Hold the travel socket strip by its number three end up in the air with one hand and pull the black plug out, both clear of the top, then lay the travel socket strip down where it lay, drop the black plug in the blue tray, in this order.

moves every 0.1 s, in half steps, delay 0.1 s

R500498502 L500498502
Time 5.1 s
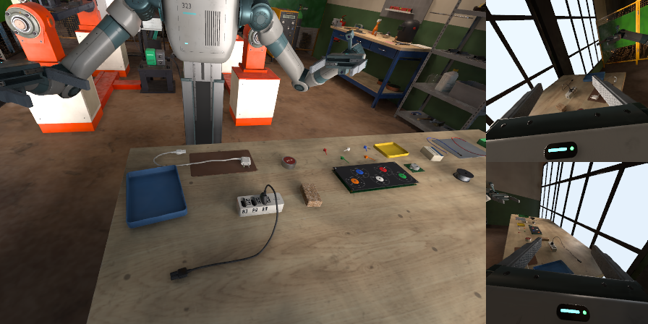C538 R406559374595507471471492405128e337591470 L582553451439507421423519561128e595598567

R506502502
R516506500500498504494
R536516496498496508500
R560528491498492514488
R586542487498490518500
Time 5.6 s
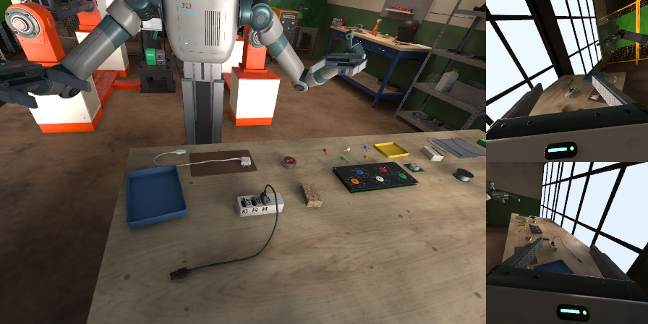C538 R409560374595509472473491404116e338591468 L582553451439507421423519561128e595598567

R610556483498486524494
R626562482498486528500
R634568480496484530493
R638568480496484530500
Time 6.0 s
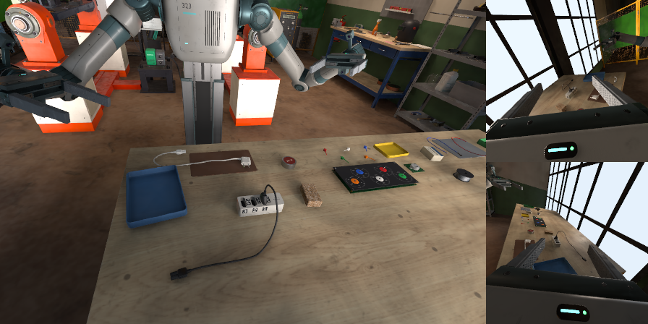C538 R425569370595520478481487403103e346590459 L582553451439507421423519561128e595598567

R638570480496484530494
R638570480498484532500e593486425
R638570480498484532493
R636568480496484532500
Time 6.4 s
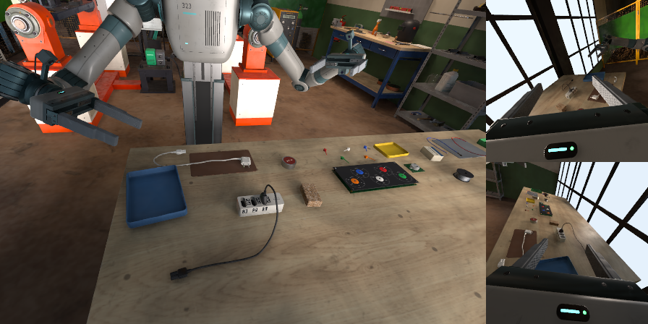C538 R450581366592537488494483402090e359588448 L582553451439507421423519561128e595598567

R636568480496484532494
R636568480496484532500
R636568478496484532494
R634570478496484532500
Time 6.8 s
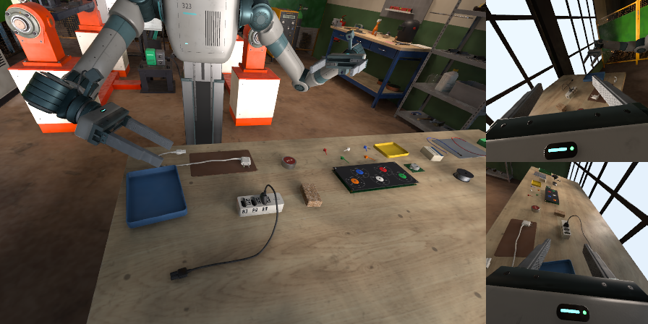C538 R469591362587550494504482402078e375584437 L582553451439507421423519561128e595598567

R634570478496484532495
R630570480496484530500
R624570484496486526500
R610566487496490520500
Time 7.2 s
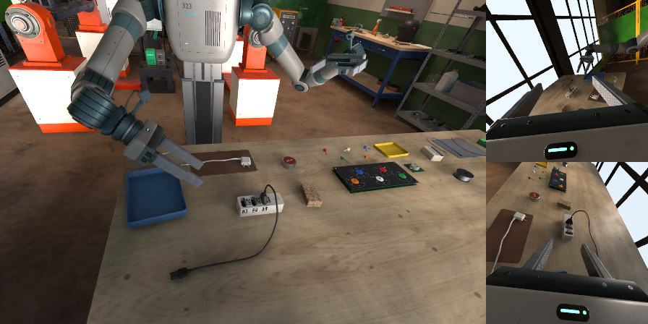C538 R490602358578563501516482403073e396576428 L583553451439507421423519561128e595598567

R594562493498494516500
R570550497
R548538501498500506497
R528524500498500502500
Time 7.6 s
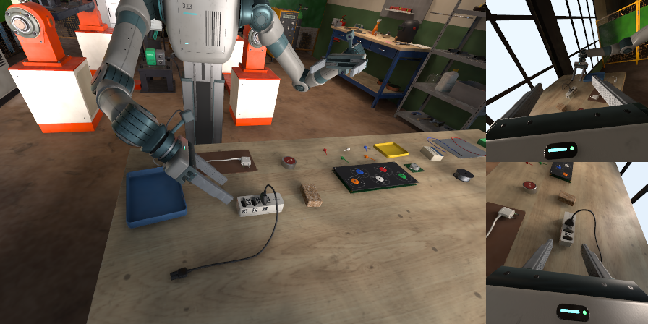C538 R505613357572569504522483404071e411571426 L583553451439507421423519561128e595598567

hold
hold
hold
hold
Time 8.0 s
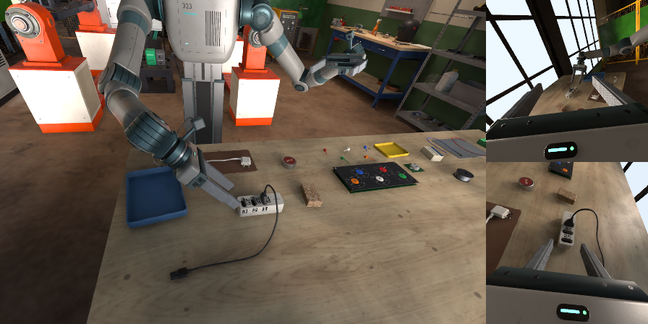C538 R507614356572570504522483404070e413571426 L583553451439507421423519561128e595598567

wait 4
R496496504
R494494504
hold
hold
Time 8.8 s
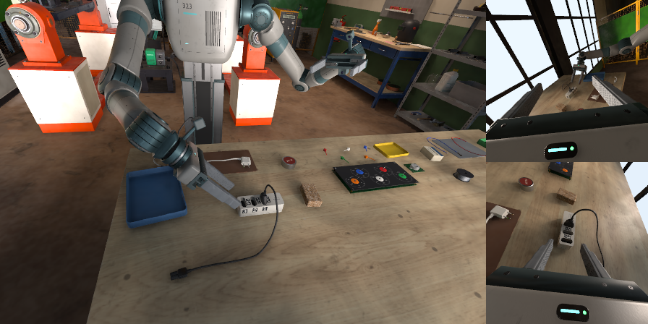C538 R507614357572570504522483404070e412572426 L583553451439507421423519561128e595598567

hold
hold
R502502504
R508508504500500500497
R518518504
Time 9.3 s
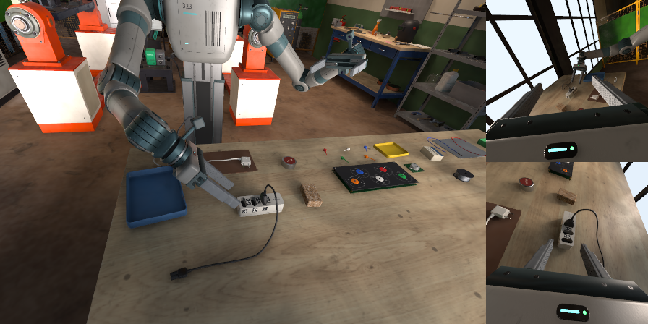C538 R507615357572570504522483404067e413572426 L582553451439507421423519561128e595598567

R528528504
R536536504
R540540506
R538538506
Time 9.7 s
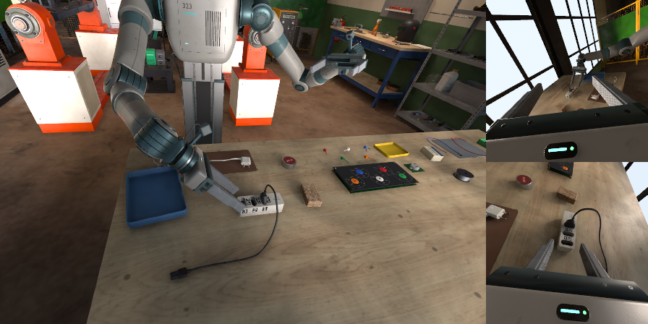C538 R512620357572570504522483404067e418571427 L583553451439507421423519561128e595598567

R532530506
R522522504
R512512502
hold
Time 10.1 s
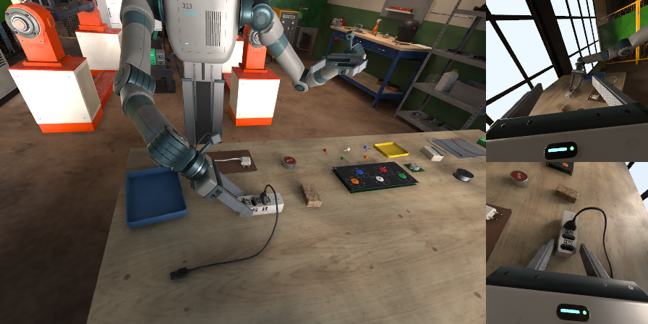C538 R517624357572570504522483404067e424571427 L583553451439507421423519561128e595598567

hold
hold
R498498504500502500460
R498498504500500500460
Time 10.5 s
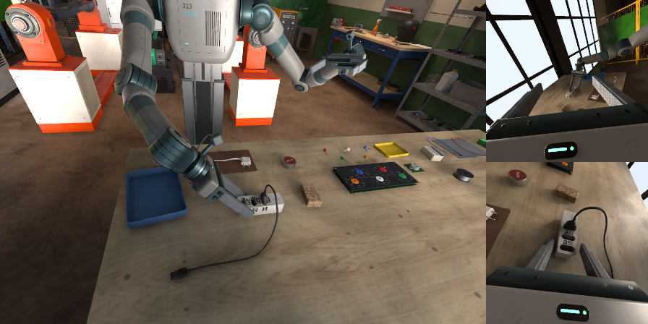C538 R517624357572570504522483404047e424571427 L582553451439507421423519561128e595598567

R498500504500500500460
R496506502500500500490
R498506502500500500490
R498506502498500500490
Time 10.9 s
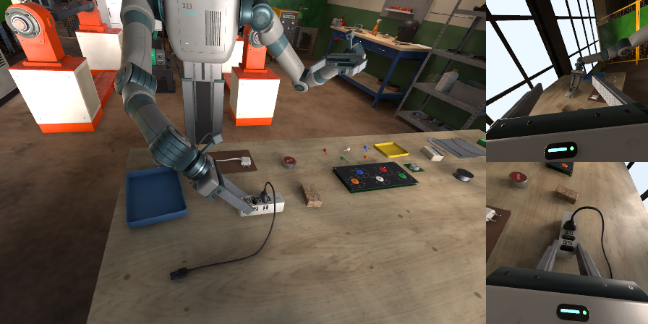C538 R517624358572569504522483404045e424570427 L582553451439507421423519561128e595598567

R496506502498502502490
hold
hold
hold
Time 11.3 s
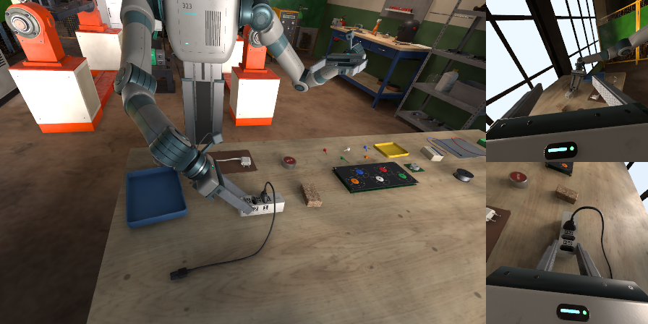C538 R517624358572569504522483404045e424571427 L583553451439507421423519561128e595598567

R498506502500500500500
hold
hold
hold
hold
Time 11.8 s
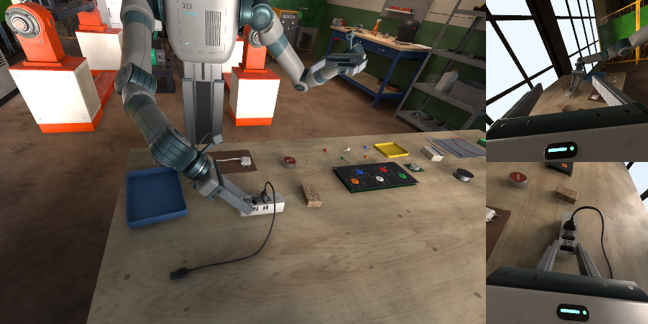C538 R517624358572569504522483404045e424570427 L582553451439507421423519561128e595598567

R496498502 L492502490500502498497
R496486502 L484506476502506498490
R496466506500500494500e488510502 L473514450504512496500
R494442510502500486500 L461520426506518494490
R494424518504500472500 L451528401506524490500
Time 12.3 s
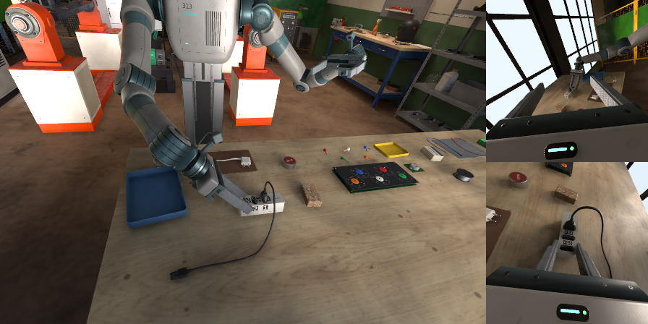C538 R517620358573568504521483404045e422572428 L579555445435509425427519565108e598596562

R490416522506500462500 L443534385508528488490
R486416526509500456500 L440538373508530488500
R486422528509500454500 L438542369510530488490
R486436524506500460500 L438542367510530486500
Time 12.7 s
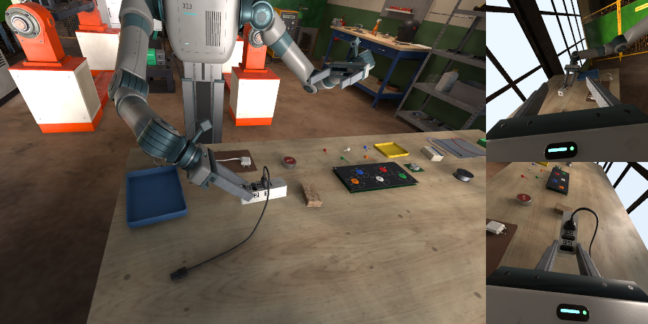C538 R516610361584555505518482403045e414579430 L571560429426515435438520576088e606591542

R490452518504500470500 L438542367510530486490e508470324
R492468510 L438540367510532486500e488474314
R496482506502498490500 L438540367510532486490e470474308
L438540367510532486500e458468305
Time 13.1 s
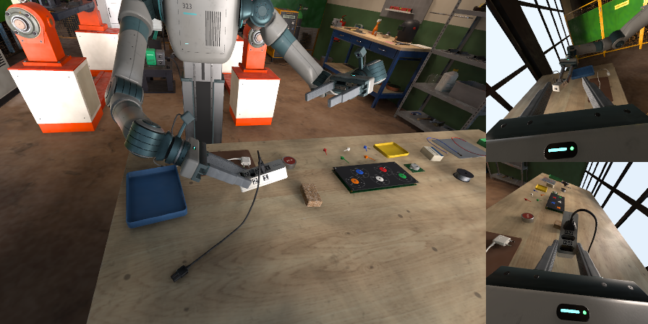C538 R515603363591541506515482403045e411583432 L561568406416524452455519587068e606586515

L436540367510530486490e446460305
R496496504500500498500 L436540367510530486500e434450307
R496496504 L436538371510530486494
L433540385508526488500
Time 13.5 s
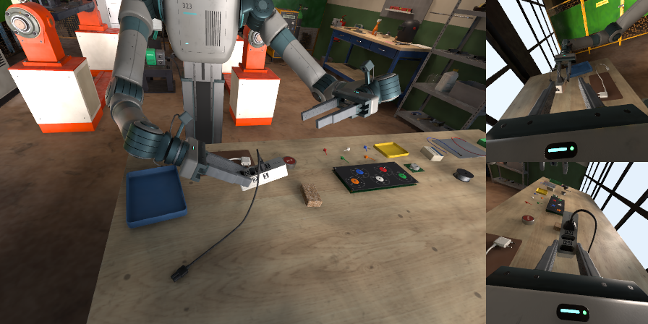C538 R515602363591540507515482403045e411583433 L553573387411530466470517594052e596580487

L433544403506522488497
L435546429504514492500
L441544451502508494500
L452536471
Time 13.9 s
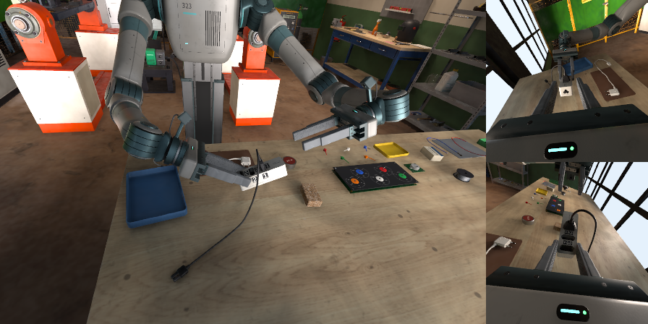C538 R515602363592540507515482403045e411583433 L542581372409536479483515597049e586573469

L464526484
L478514494500500498500
hold
hold
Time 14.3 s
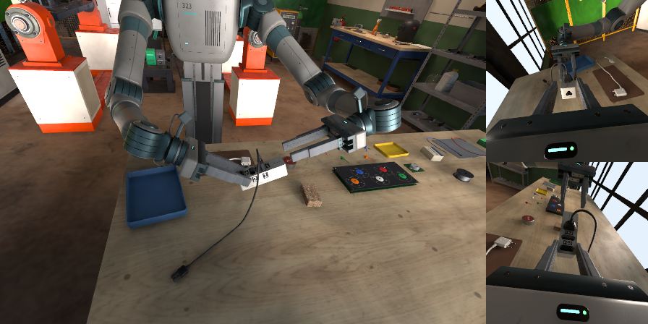C538 R515602363591540507515482403045e411583433 L538585370409536479483515598049e583574467

L496498502
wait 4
L496494504
R500496504
hold
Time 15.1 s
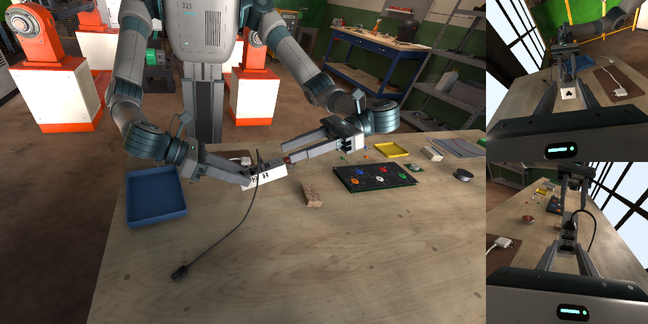C538 R515602363592540507515482403045e411583433 L537585370409537479483515598049e583574467

L496496504
hold
hold
L492500502
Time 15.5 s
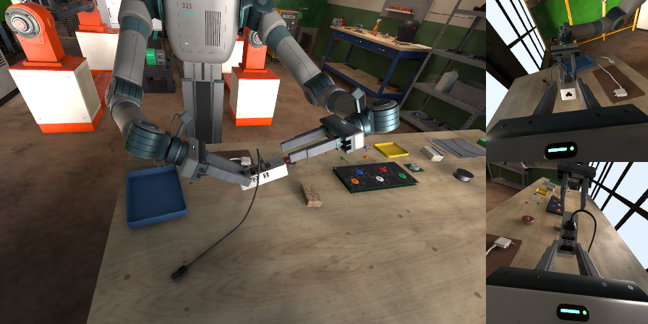C538 R515602363591540507515482403045e411583433 L537585370409537479483515598049e583575467

L484502500500500500497
L472508498
L460514494
L448522489498500498500
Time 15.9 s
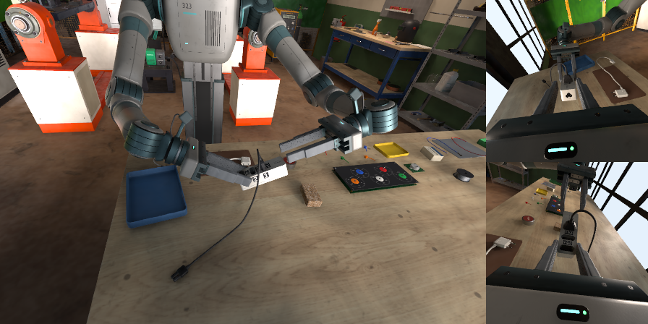C538 R515602363592540507515482403045e411583433 L534586369409537479483515598046e582576467

L440528487498500498496
L438530487
L444530487
L456524491
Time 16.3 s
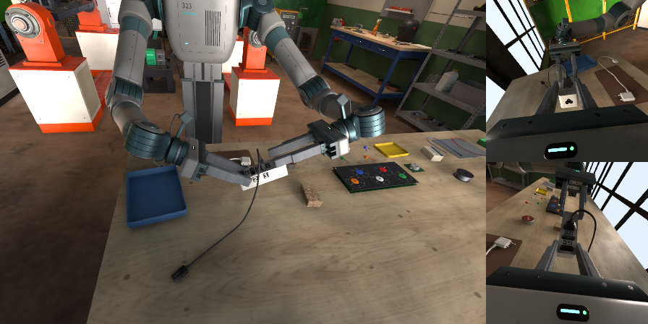C538 R515602363592540507515482403045e411583433 L526591367410537479484515597042e578579466

L466518494
L480510498
L486506500
hold
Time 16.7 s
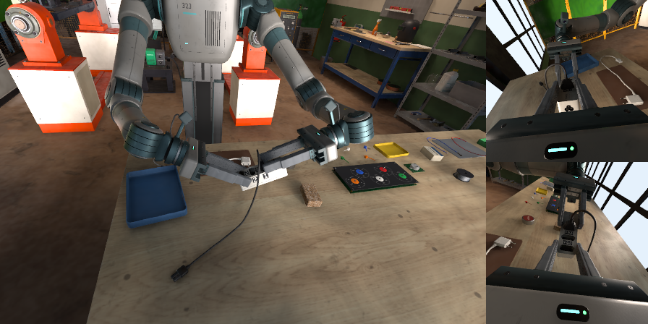C538 R515603363591540507515482403045e411583433 L522593366409537479484516597042e575580465

L496502502
hold
L498500502500500500476
L498500502
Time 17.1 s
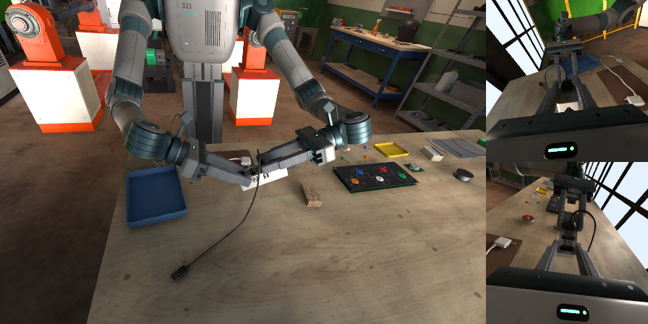C538 R515603363591540507515482403045e411583433 L521593366409537479484516597034e575580465

hold
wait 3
L496496504
L496494504500500500500
L494490504500502502500
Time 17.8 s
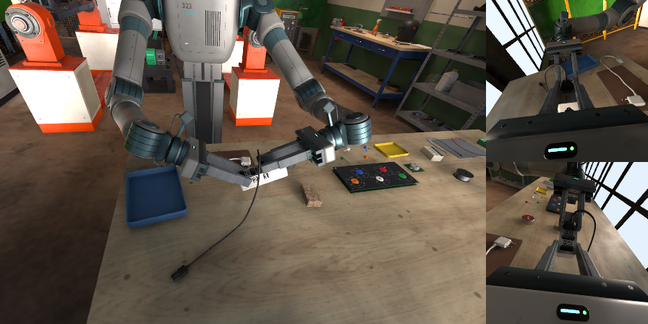C538 R515603363591540507515482403045e411583433 L521593366409537479484516597034e575580465

L494488504500502504500
L492486504498502506500
L492484504498502508500
L492484504498502510500
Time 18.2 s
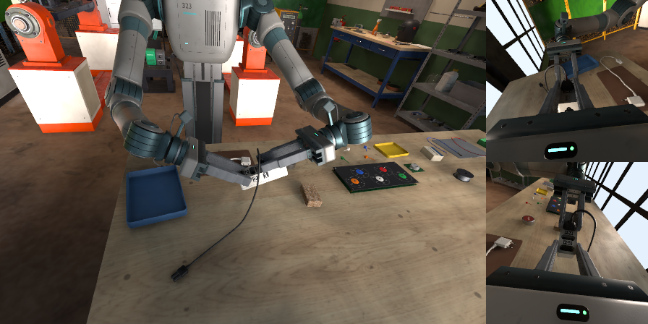C538 R515602363591540507516482403045e411583433 L521592366409536479484516597034e575580465

L492482504498502512500
L490482504498502512500
L490482504498502512500
L490482504498502512500
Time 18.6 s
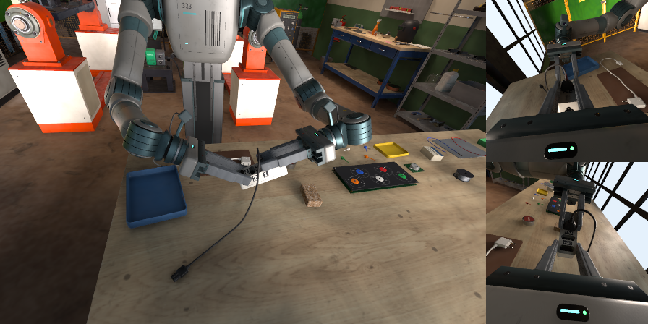C538 R515601363592540507516482403045e411583432 L521591366408533479484516597034e575580465

L490482506498502512500
L490482506
L490482504498502510500
L490482504
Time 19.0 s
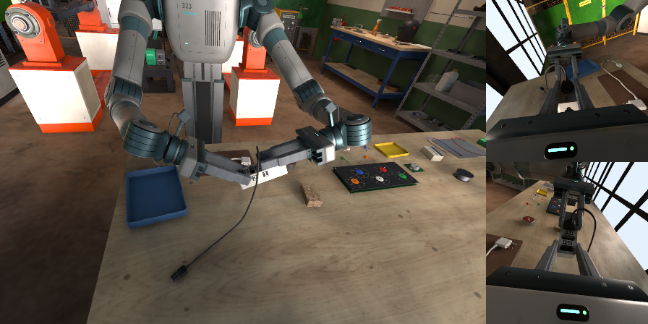C538 R515601363592539508516482403045e411583432 L520591366407531479483516597034e574581465

L490482504
L490484504
L492484504
L492484504500500500500
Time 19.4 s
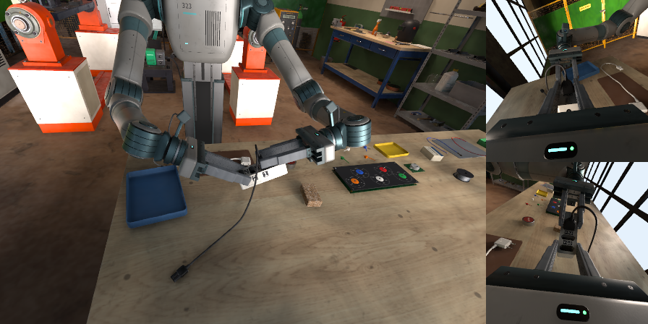C538 R515601363592539507515481403045e411583433 L520589366406528480484516597034e574581465

L492484504
L492484504502500498500
L492484504
L490480504500500496500
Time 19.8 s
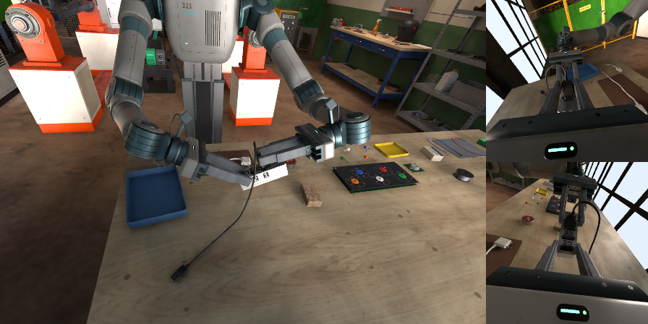C538 R515602363592540507515482403045e411583433 L519587366406528480484516597034e574581465

L488476506500500496500
L488470506
L488468506
L488470504
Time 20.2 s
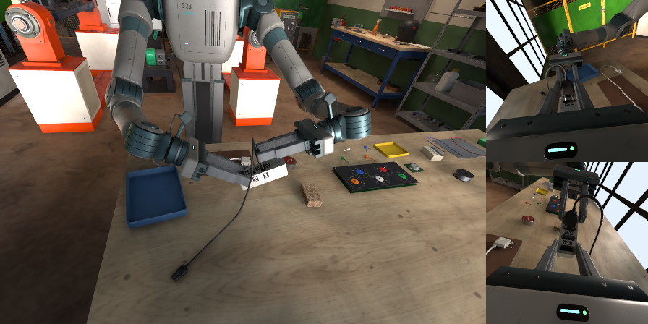C538 R515602363592540507515482403045e411583433 L517584367407530480484516597034e575580465

L490476504e492496490
L492482504
hold
hold
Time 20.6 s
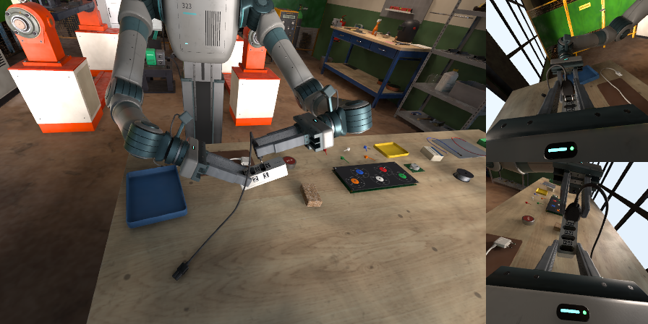C538 R515602363592540507515482403045e411584433 L516580367407530480484516597034e575580464

hold
hold
hold
hold
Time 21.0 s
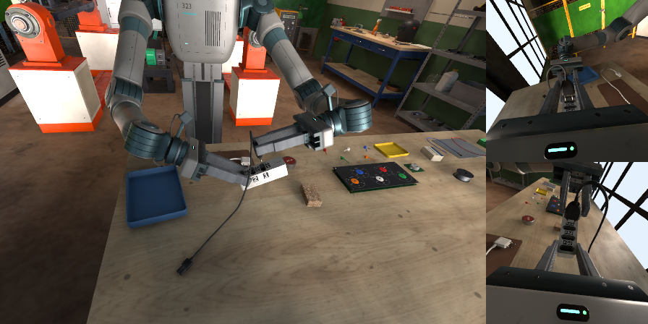C538 R515602363592540507515482403045e411584433 L516580367407530480484516597034e574580464

hold
hold
hold
R498498502500500500500 L498498500502496498500
R498500502500500502500 L498498496504492496500
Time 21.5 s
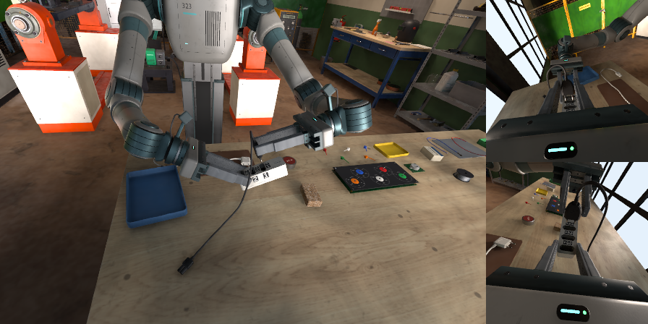C538 R515602363591540507515482403045e411584433 L516580367407530479483515597034e575580465

R500510498500500510500 L500500492508484492500
R502518494500500518500 L502500488510478490500
R504532488500500528500 L506502484516468486500
R506544484500498538500 L508504480518462484500
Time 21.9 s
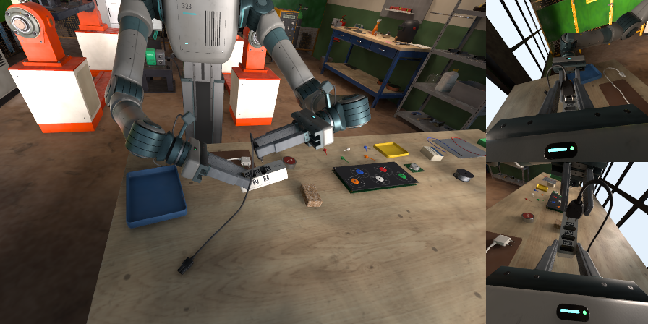C538 R516605362588546507517483403045e413580431 L516581365411536472475511596034e577580467

R504556482499498542500 L510504478522458482500
R504560482499498542500 L510504478522456482500
R500564486500500536500 L510502476522456480500
R498562490500500528500 L510502476522454480500
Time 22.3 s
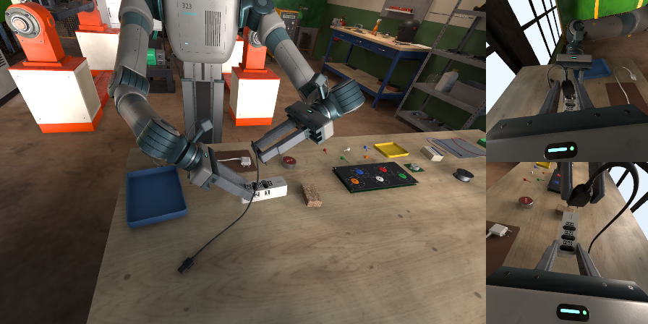C538 R517616359575566509521488403045e421570427 L519582361425550457452503587034e581579469

R496554496 L510502478522454480500e504480488
R496544500 L512504478522454480500
R496530502 L512504480522454480500
R498518504498500502521 L512502480522456480500
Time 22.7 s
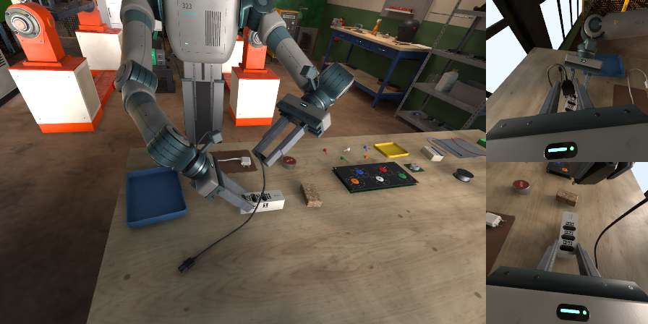C538 R517623358571570509522490403045e426567427 L520583357441562448434500575034e582576468

R498508504 L512502484520458482500
L512500486518464484500
L508500490514472488500
L504500494510480492500
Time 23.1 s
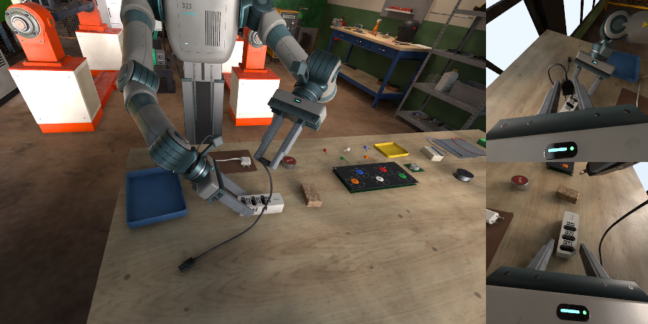C538 R517624358571570508522489403066e427567427 L522584355458572445420499560034e581572464

hold
hold
R498496504
L498496502500500498500
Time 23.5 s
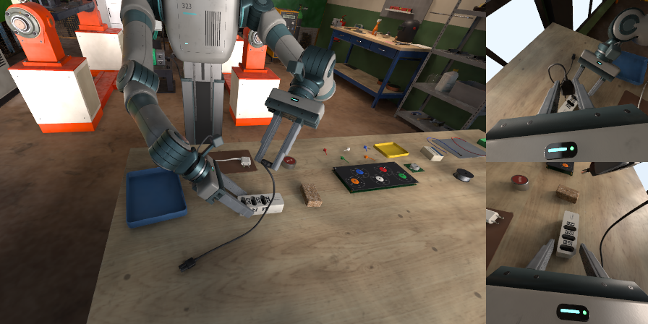C538 R517624358571570508522489403066e427568427 L523584354462574444417500556034e580571463

hold
hold
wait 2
R496496506
R494496506
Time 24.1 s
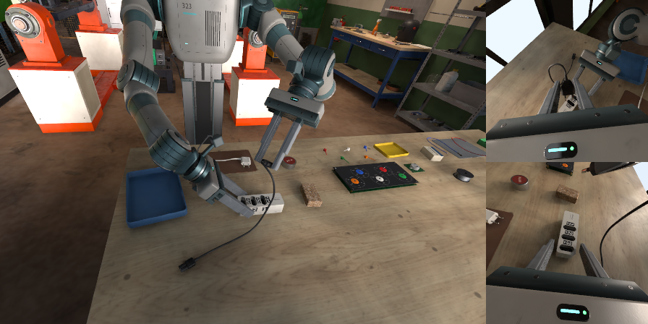C538 R517624358571570508522489403066e427567427 L523584354462574444417500556034e580571462

hold
hold
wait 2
R492490504
R482482504500500500503
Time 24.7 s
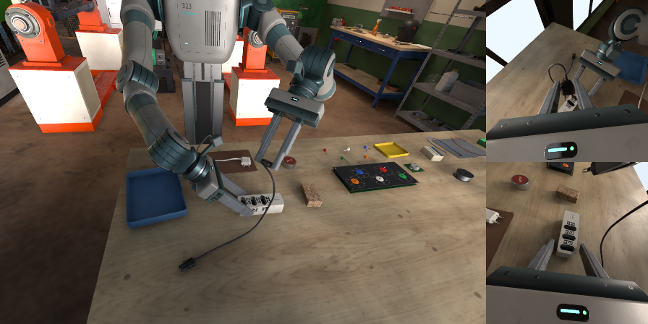C538 R517624358571570508522489403066e426568427 L523584354462574444417500556034e580571462

R466466500
R450452499500502500500
R430444499502506500500e426520497 L494498502
R414442505502514500500e402536503 L486500502
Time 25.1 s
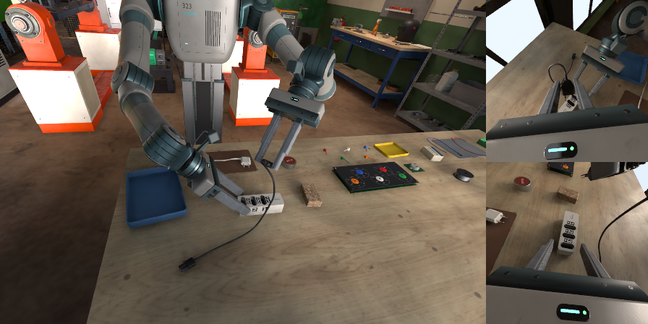C538 R511619358570571507521489403069e418570426 L523584354462574444417500556034e580571462

R396448513502524500500 L466506504
R382454523504534500504 L444514505
R370462530504542498500 L412524507
R360464536506548498500 L384534509500500500500
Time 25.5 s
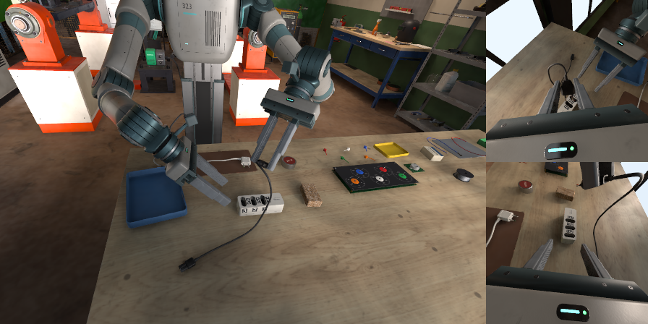C538 R497612359570571499509490401073e396579430 L518586355462574444417500556034e577573461

R356468538506552498500e347554558 L362540510
R353468540508552500500e357542562 L354542512
R353470540508554500500e367534564 L350544512
R354468538506554500503e373522566 L350544512
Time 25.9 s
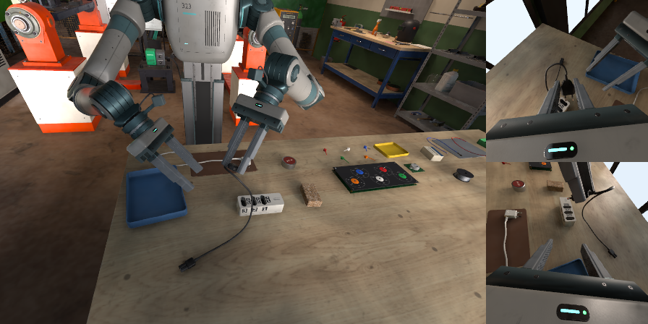C538 R475607365568571482481493402073e373587440 L498592356462574445417500556034e565578457

R352470538506554500500e379514567 L348544512
R352470538506554500500e385508569 L348544512
R350470538506554502500e391500567 L348546512
R350470538506554502500e397494567 L350546512
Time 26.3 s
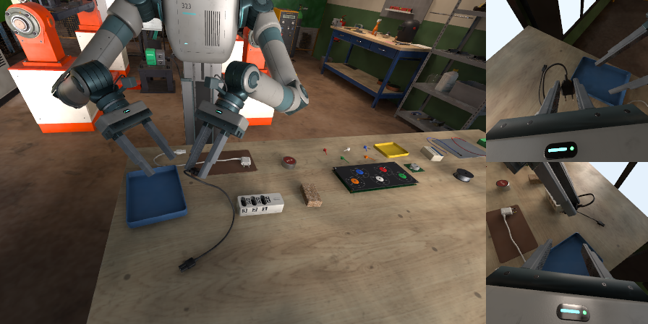C538 R449602372559572463450496413076e354589451 L471600358462574445417500556034e550583454

R350470538506554502500e403488567 L360548510
R349470540506554502503 L374548510
R351470540506554502500 L402554509
R351470540506554502500 L432560509
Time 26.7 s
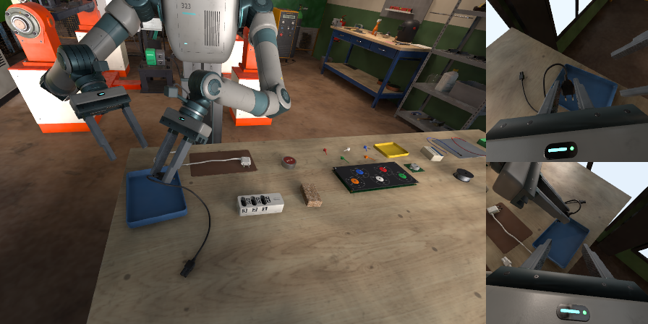C538 R426598378546574450428498431079e339586462 L451608360462574445417500556034e535586453

R358470538506552502500 L462562506
R366472536506548502500 L482560504
R390478531506540502500 L494550504
R418484523504530500500 L500538504
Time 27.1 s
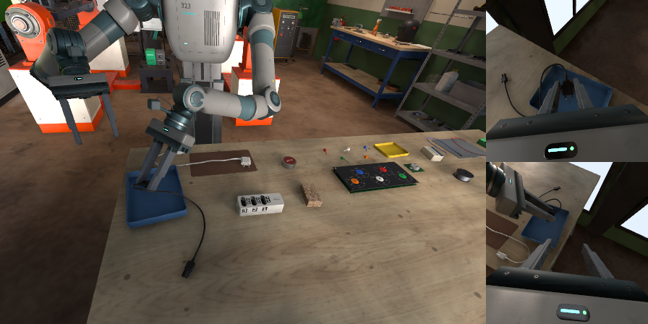C538 R405594384531575442412499452079e327581472 L446618360462574445417500556034e531590455

R452490513
R476494508 L502510502
R492496504500504502500
hold
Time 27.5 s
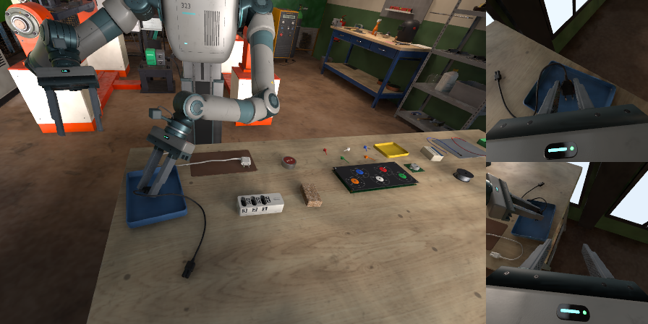C538 R398593386527576441409500459079e323580475 L446621360462574444417500556034e531591456

hold
hold
hold
hold
R504498502 L502496502
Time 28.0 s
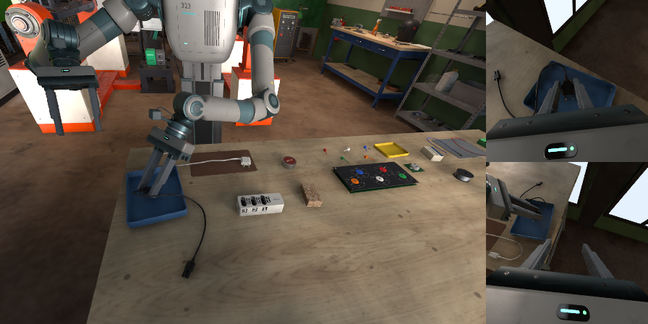C538 R398593386526576441409499459079e323580475 L446621360462574444417500556034e531591456

R506500500 L506496502
hold
hold
R504498502
hold
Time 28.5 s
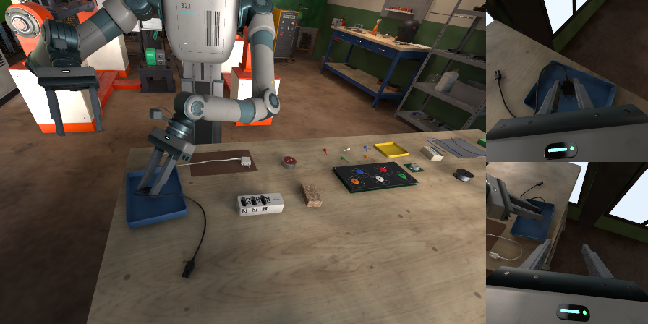C538 R399593385526576441409499459079e324580475 L446621360462574444417500556034e531591456

hold
L502498502500500500536
hold
hold
hold
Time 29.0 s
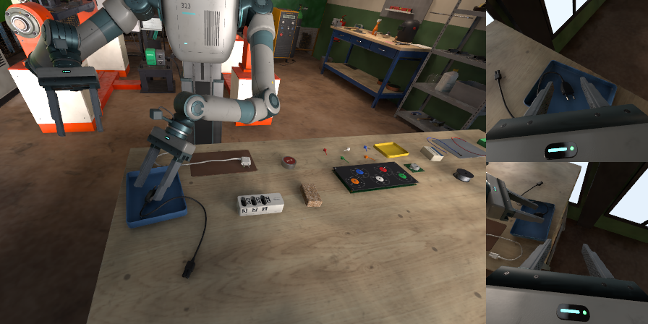C538 R399593385526576441409499459079e324580475 L446621360462574445417500556070e531591456

hold
hold
L504492506
L508486512
L514474520
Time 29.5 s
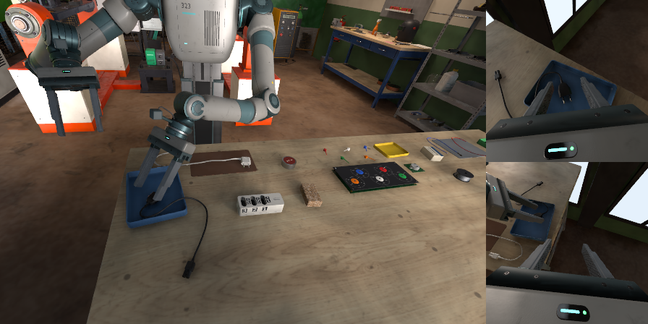C538 R399593385526576441409499459079e324580475 L446620360462574445417500556070e532591456

L520462530e518504504
L526442538
L529424548
L533406552
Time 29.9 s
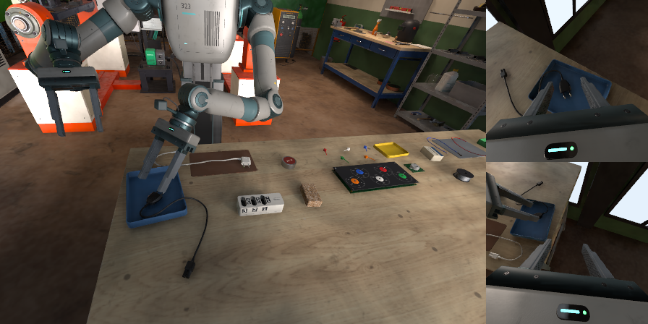C538 R399593385526576441409499459079e324580475 L450611366462574444417500556070e536591456

L533392552
L531388546
L528394540
L522410532
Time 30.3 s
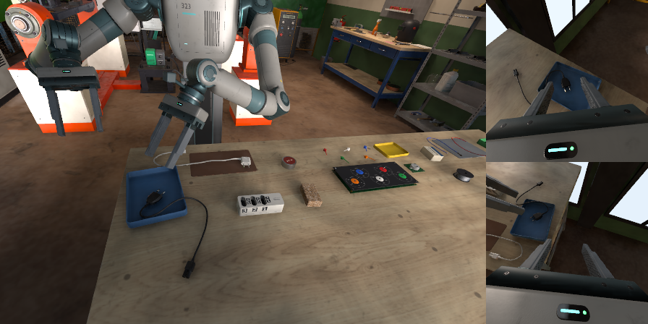C538 R399593385526576441409499459079e324580475 L455597373462574444417500556070e541587454

L514430522
L510452514
hold
hold
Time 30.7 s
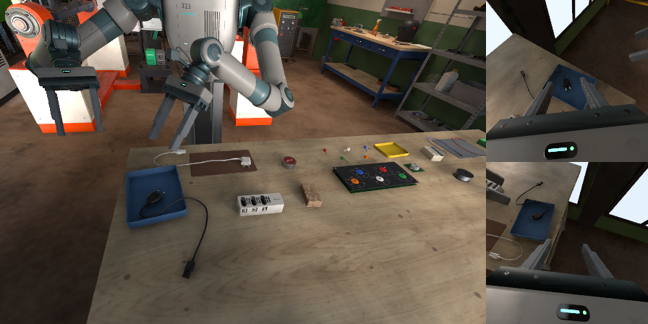C538 R399593385526576441409499459079e324580475 L456588375462574444417500556070e543583452

hold
hold
hold
hold
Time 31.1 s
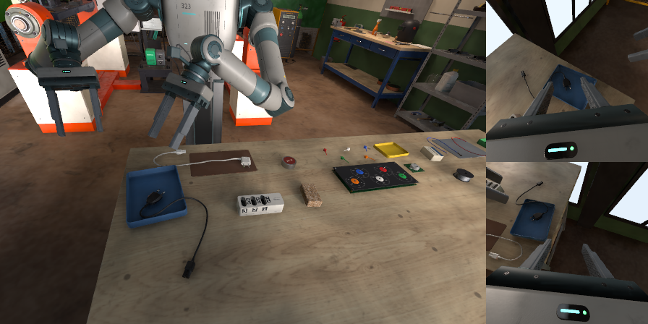C538 R399593385526576441409499459079e324580475 L456588375462574445417500556070e543583452

hold
hold
hold
hold
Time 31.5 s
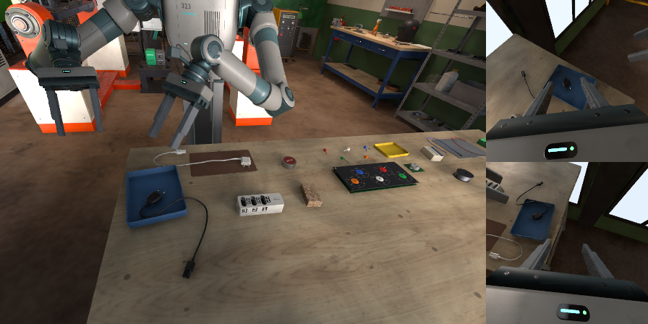C538 R399593385526576441409499459079e324580475 L456588375462574445417500556070e543583452

done
